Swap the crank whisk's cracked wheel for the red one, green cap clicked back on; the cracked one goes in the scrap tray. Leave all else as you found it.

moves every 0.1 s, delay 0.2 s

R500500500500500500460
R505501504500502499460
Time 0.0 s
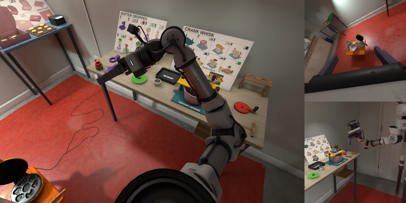C550 R460572338414551494519543588110e561607304

R514503509500504498460
R526506517500508495500
R537509524500512493460
R545510529500515492460
R549511532500516491465
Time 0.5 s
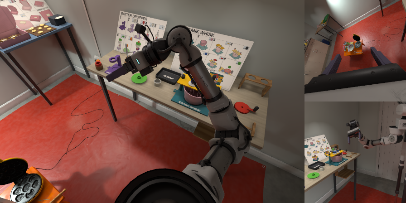C550 R467574343416555501528542587083e563607302

R551511532499516491500
R551511532499516491500
R551511532500517491500
R551511532500517490500
R551511532500516490500
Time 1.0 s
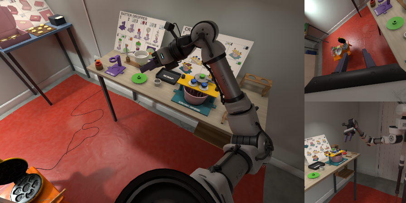C550 R492579359428566522556536575041e572602293

R551511531500516491500
R552511531500517491500e506490494
R552511531500517491500
R551511531500516490500
R552511531500516490500
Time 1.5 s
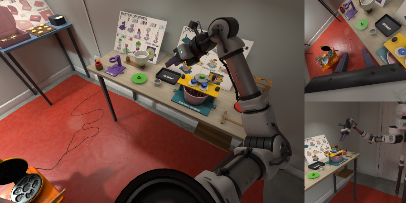C550 R518585376449576540580525555041e577596288

R552510531500517491500
R552510531500517491500
R551510530500517490500
R551510530500516490500
R546514527500514492500
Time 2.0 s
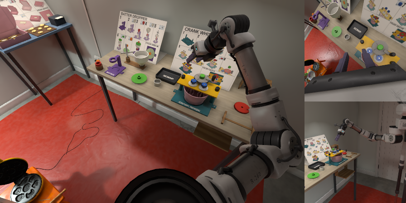C550 R544591392475583550595511529041e579589287

R537521522500512493500
R523526514500508495500
R509528507
R501522502
R499514500501500500500
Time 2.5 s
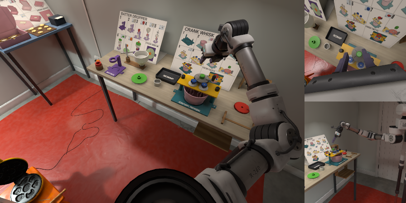C550 R563600403495585552600500509041e578586290

hold
hold
R500500500
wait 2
R501505500e498507502
R502512501e498510500
R502521502
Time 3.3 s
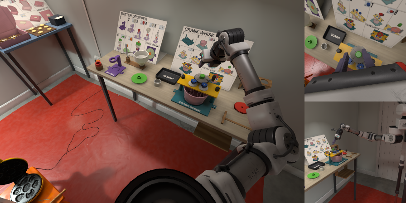C550 R563605403495584553600500509041e578590289

R504526502
R503528501
R502525500
R500519500
R500514500
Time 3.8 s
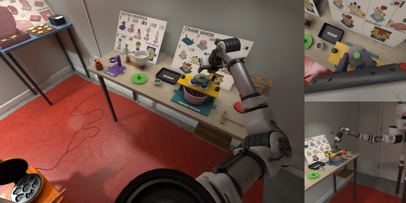C550 R565615403495585553600500509041e577596288

R500508500
hold
hold
hold
R500500500500500500460
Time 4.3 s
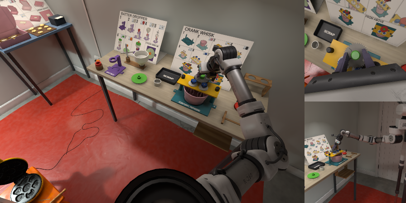C550 R565622403495584553600500509041e577599286

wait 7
R500499500
R500497500
R500496500
R500495500
R500494500
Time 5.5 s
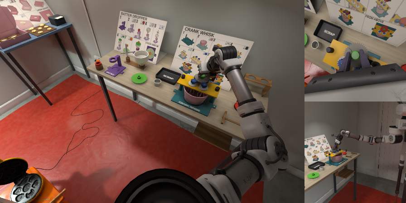C550 R565621403495584553600500509027e577599286

hold
hold
hold
R496493500
R490486500
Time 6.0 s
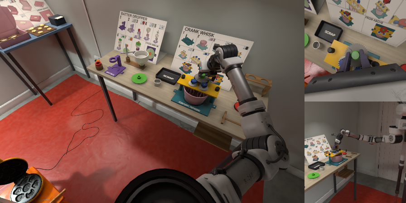C550 R565620403495584553600500509027e577598287

R475487499
R461495498
R451500498
R451502498
R459509498
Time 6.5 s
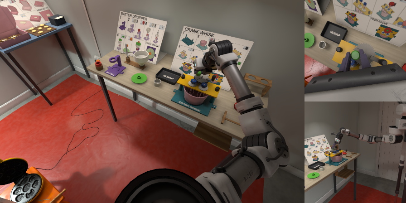C550 R555616403495584553600500509027e577597289

R470518498
R484525499
R494527499
R500520500
R500512500
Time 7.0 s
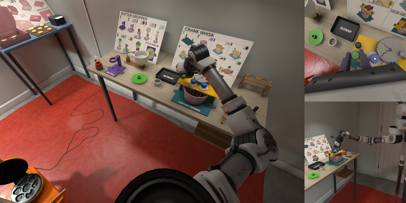C550 R537622402495585553600500509027e574601292

R500505500
hold
hold
R500500500500500500512
hold
hold
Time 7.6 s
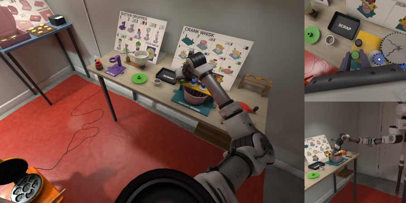C550 R537628402495585553600500509027e573604290

hold
hold
hold
R500491500
R502481500500501500500e501493503
R510470499500503500500e503488503
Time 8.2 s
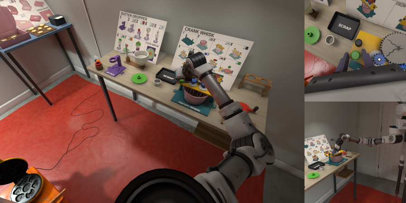C550 R537628402495585553600500509039e573604290

R521468497500507500500
R538473494500512500500
R550483492501515500500
R557488491501517500500
R556489492501517499500
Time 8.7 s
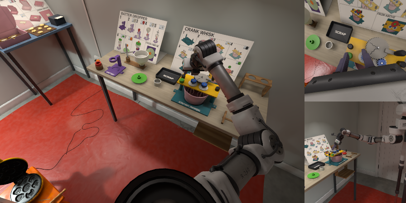C550 R548615400501585553600500497039e575598290

R553489492501517499500
R548491492501515500500
R534497494500510500500
R520503497500506499500
R507505499500503499500
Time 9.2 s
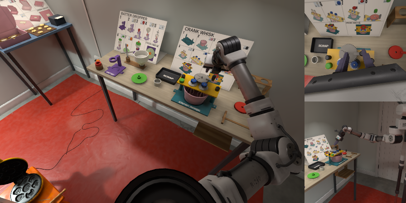C550 R575609396516584553595500470039e580594283

hold
hold
R500500500
R500502500
R500509500
R500517500
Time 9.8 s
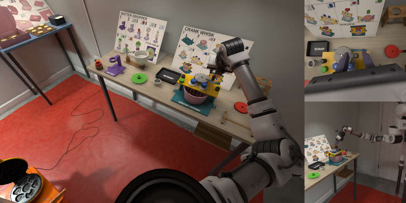C550 R578611396519583552594500466039e581594282

R500520500
R500518500
R499511500
R500504500
hold
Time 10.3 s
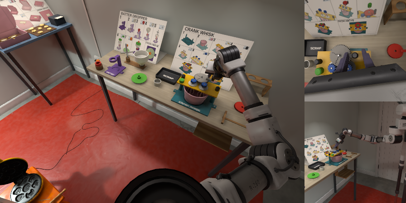C550 R578619396519583552594500466039e580598281

hold
R500500500500500500461
hold
hold
hold
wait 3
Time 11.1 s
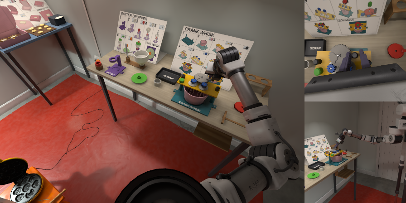C550 R578619396519583552594500466019e580598281

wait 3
R500494500
R500487500
R500483500
R499483500
R495482504500501501500
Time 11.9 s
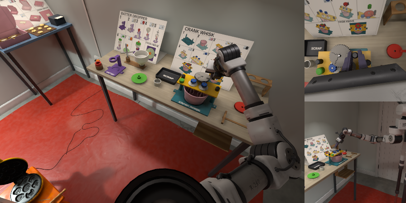C550 R578616396519583552594499466016e580597281

R488482510500502501500
R476490520500505500500
R464501528500507500500e482496533
R457507534501508499500e475498541
R456508535501509499500
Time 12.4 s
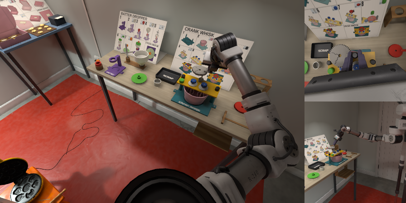C550 R571609402521584551592500462016e579592287

R456507534501509500500
R456507533500509500500
R456507534500509500500
R456507534500509500500
R457509533501508500500
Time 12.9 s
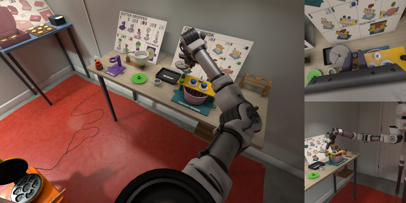C550 R549613419529584546585500448016e564590308

R460514531501507500500
R469525524501506499500
R480536516500504500500
R491543507
R497542502
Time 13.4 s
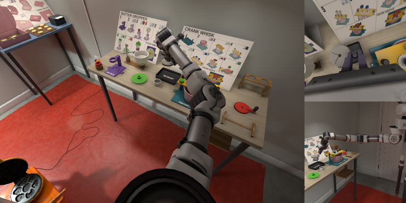C550 R530622433535583542578499437016e542586325

R500533500501500500500
R500522500
R500510500
hold
hold
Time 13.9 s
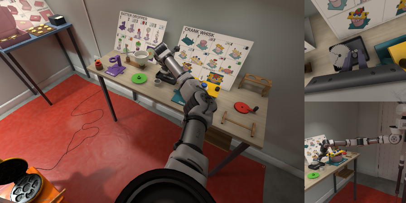C550 R528638435535583543577500436016e538594325

hold
R501508499
R502516498
R502522498
R500520500
R499516500
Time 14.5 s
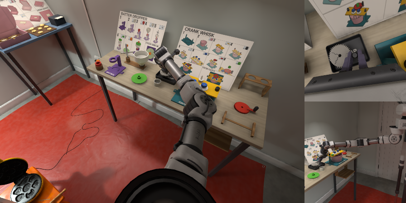C550 R529643434535583542577500436016e538596324

R499510500
R500504500
hold
hold
R501500500500500500512
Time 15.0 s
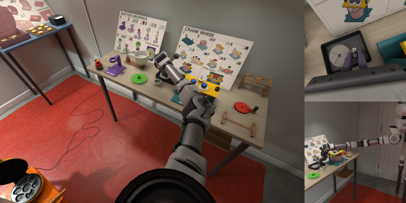C550 R528649434535583543577501436016e537599324

hold
hold
hold
hold
hold
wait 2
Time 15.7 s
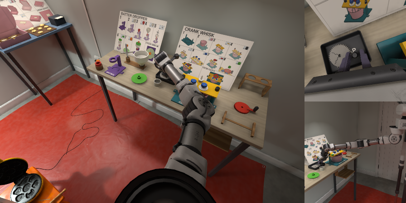C550 R529649434535583543577501436028e537599324

R500490500500500500508
R500479500
R500463501
R500454500
R502446499
R507447496
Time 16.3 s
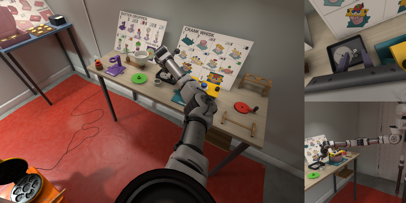C550 R529638435535583543577501436036e539596324

R520456488e519485493
R534469480499499500500e530495484
R545484474
R549494472500499500500
R549500471500498500500
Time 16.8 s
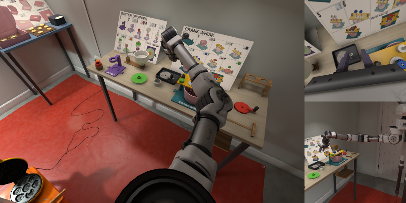C550 R538616429535584543578500437036e547587322

R549501471
R549500471499499500500
R549500471499499500500
R549500471
R549501470500498500500
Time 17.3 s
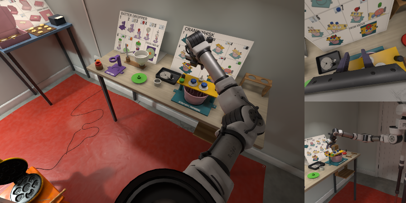C550 R563616414534583544579500439036e566590306

R549500470
R549500470499498501500
R549500471
R550500471500499500500
R549500471500499500500e511507471
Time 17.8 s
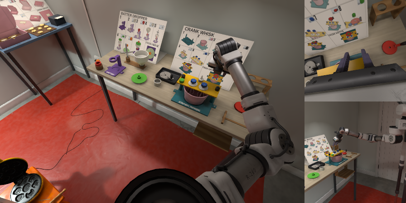C550 R588616399532584544581500442036e578593289

R549500470500499500500e510505472
R548501470499498500500e509502474
R549500470
R549500471500499500500
R549501471500499500500
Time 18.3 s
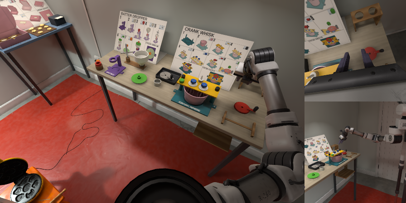C550 R613616384531584545583499444036e584595274

R546507472
R542515474500499500500
R528532483
R513544492500499500500
R502545498
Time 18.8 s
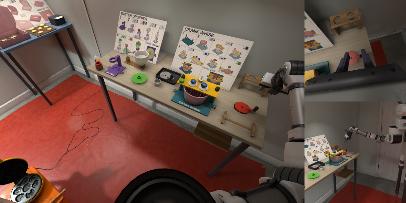C550 R637620370530584545584500445036e587595264

R501534499
R500520500
R500510500
R499503500
R499501500
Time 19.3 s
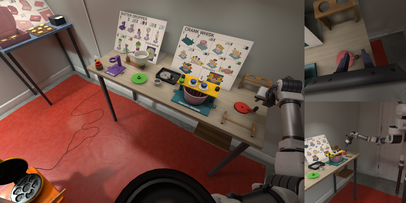C550 R638637369530584546584500446036e585603261

hold
hold
R498509498
R497517496
R497525496
R499525498
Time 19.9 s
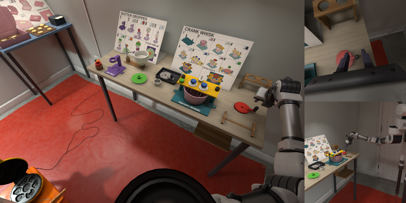C550 R638638369530584546584500446036e584604261

R500521499
R500513500
R500506500
hold
hold
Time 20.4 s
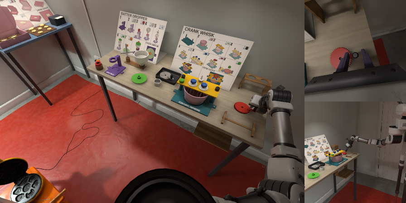C550 R637649368530584545584500445036e583610259

hold
R500500500500500500464
hold
hold
hold
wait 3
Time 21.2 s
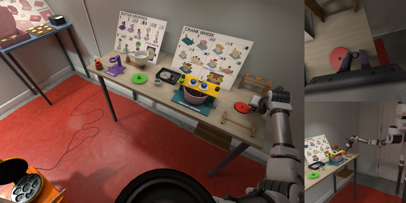C550 R637650368530584546584500445018e582610260

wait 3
R500489500
R500477500
R501460500
R499451500
R493445504
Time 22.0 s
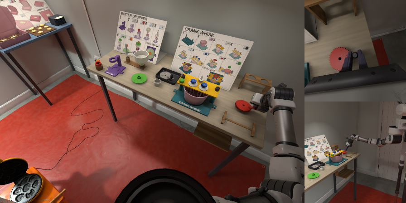C550 R637644368530584545584500445017e583608259

R484447509500499500500
R470457517500497500500e503483512
R458470523500496501500e499492515
R450482527500495500500
R449486527500495500500
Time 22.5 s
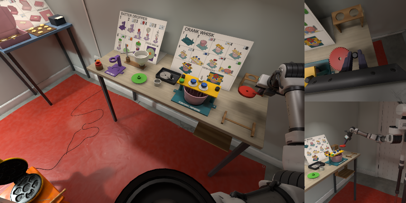C550 R629619373529584546585500448017e587597262

R447489527500495500500
R447489528500496501500
R447489528500496500500
R447489527500495500500
R448489526500495500500
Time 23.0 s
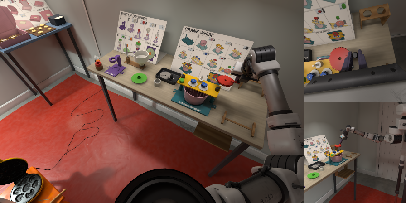C550 R602612386525584548589500455017e585595272

R453491525500496501500
R466500518501497501500
R480510510501498500500
R492512504
R498507502
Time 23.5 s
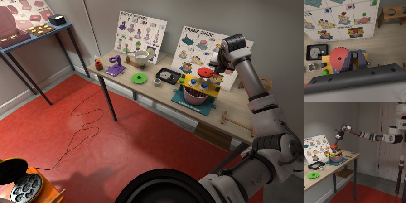C550 R580610397521584550592500461017e581591284

hold
hold
hold
R500502499
R500504499
R500505500
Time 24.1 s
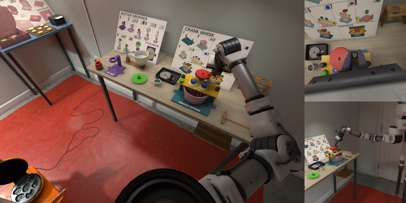C550 R579613398521584550592500461017e580593284

R500505500
R500506500
R500506500
R500505500
R500505500
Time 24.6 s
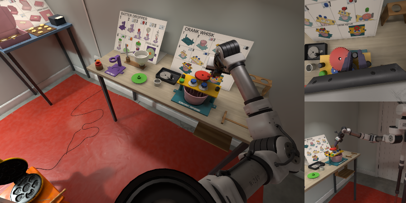C550 R579615398521584550592500461017e580595284

R500505500
R500506500
R500506500
R500506500
R500505500
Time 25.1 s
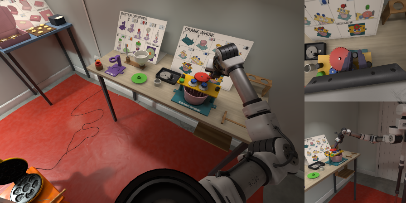C550 R579618398521584550592500461017e580596283

R500505500
R500505500
R500500500500500500500
hold
hold
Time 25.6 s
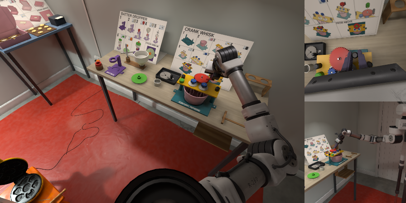C550 R579620398521584551592501461017e580598283

hold
hold
hold
R500500500499500500524
hold
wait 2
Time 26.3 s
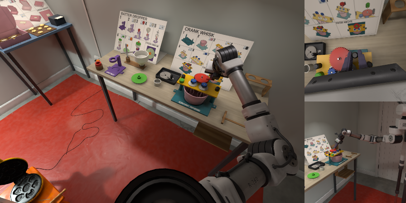C550 R579620398521584550592500461017e579597283

hold
hold
hold
hold
R500491500
R498481500
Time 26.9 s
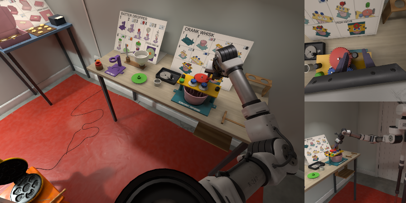C550 R579620398521584550592500461041e579597283

R490474501500498500500
R479476503500496500500
R463486504500494500500
R450496506500492500500
R443502506499490500500
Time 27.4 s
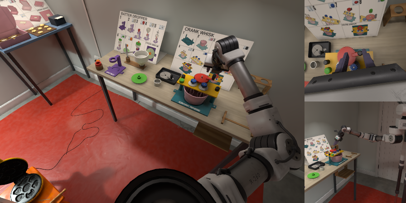C550 R573610398519584551593500465041e580592285

R442503506499490500500
R443504506499490500500
R447506506500491500500
R464514504500494500500
R483521501
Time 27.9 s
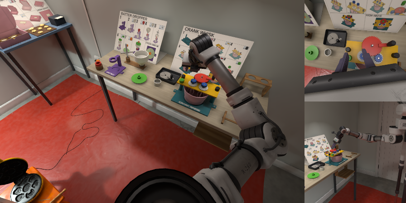C550 R545611401511585552598499481041e575592293

R496518500
R500510500
hold
hold
R500500500
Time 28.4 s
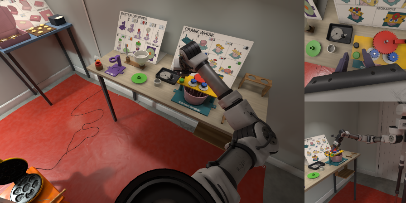C550 R538618402509585552599499484041e573596295

hold
R500501500
R500508500
R500516500
R499522500500499501500
R499522500
R500517500500500500500
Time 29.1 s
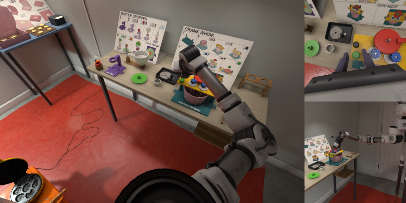C550 R538622402509585552599500484041e573597294

R500510500
R500505500e498506499
hold
hold
hold
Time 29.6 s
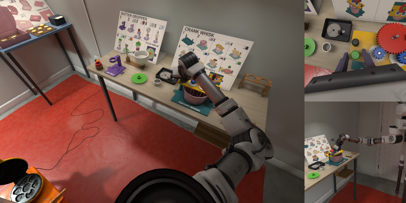C550 R538629402508585553599500484041e572602293

R500500500500500500460
hold
hold
hold
hold
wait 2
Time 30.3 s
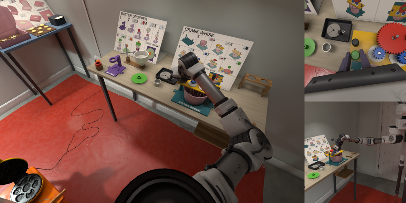C550 R538629402508585553599500484027e572603293

hold
R500491500
R501482500
R505471500500498500500
R510468501500495500500
R521476501500490500500
R531488502500485500500
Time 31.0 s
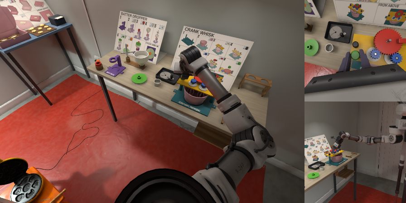C550 R539621402508585553599500486027e573599294

R538496502500483501500
R538498502500483501500
R536499501500483500500
R533500501500484500500
R525504501500488500500
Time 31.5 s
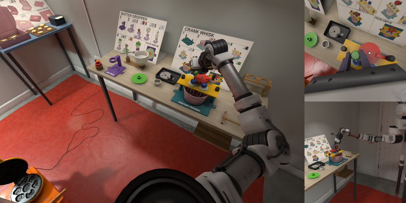C550 R555615403493585553599501513027e577595289

R515508501500493500500
R506508500500497499500
R502505500
R500502500
hold
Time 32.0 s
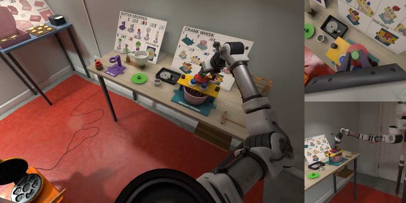C550 R564618403485585551596500527027e578595287

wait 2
R500501500
R500503500
R500506500
R500506500
R500506500
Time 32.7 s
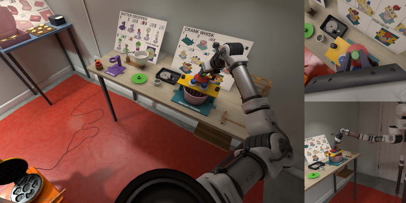C550 R564619403486585551596500527027e578595287

R500508500
R500510500
R500513500
R500512501
R500508499
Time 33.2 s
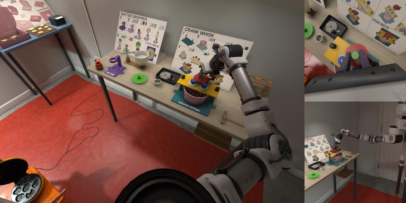C549 R564620404486584552596499527027e578597287

R499509500
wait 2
R499507500
R500505500
R500504500
R499502500
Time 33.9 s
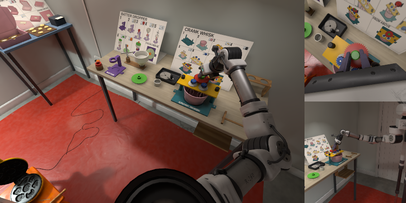C549 R564622404486584552596500527027e578598286

R499500500499499500500
R499498500
hold
hold
R500498500500500500520
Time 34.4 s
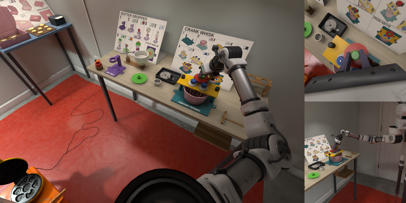C550 R564622403485585551596500528027e578597286

hold
hold
hold
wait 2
R500499500
R500492500
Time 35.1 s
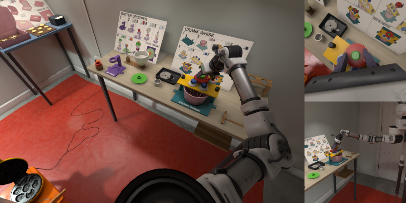C550 R564621404485585551596500528047e578597287

R500482499e500495503
R501472496
R502465492
R506462482
R508464472
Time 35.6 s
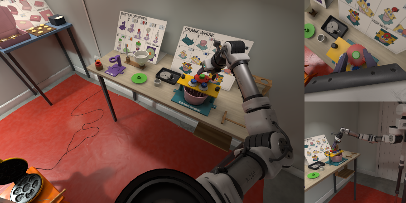C550 R564615403485585551596500528047e578594287

R510467468
R509472471
R506479479
R503486486
R502494493
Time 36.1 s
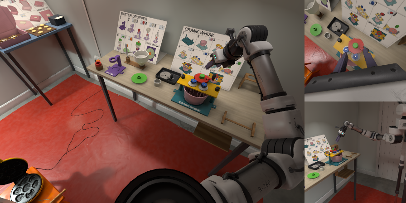C550 R568597390486585551596499528047e583587279

hold
hold
hold
hold
hold
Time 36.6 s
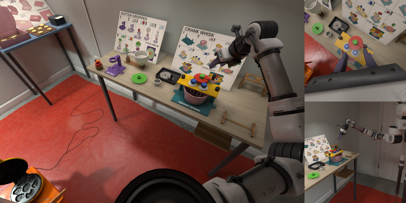C550 R569594387485585551596500528047e585586277

hold
hold
hold
hold
hold
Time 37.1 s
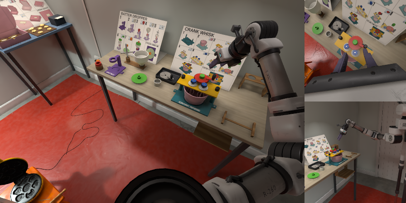C550 R569594387485585551596500528047e585586277

done
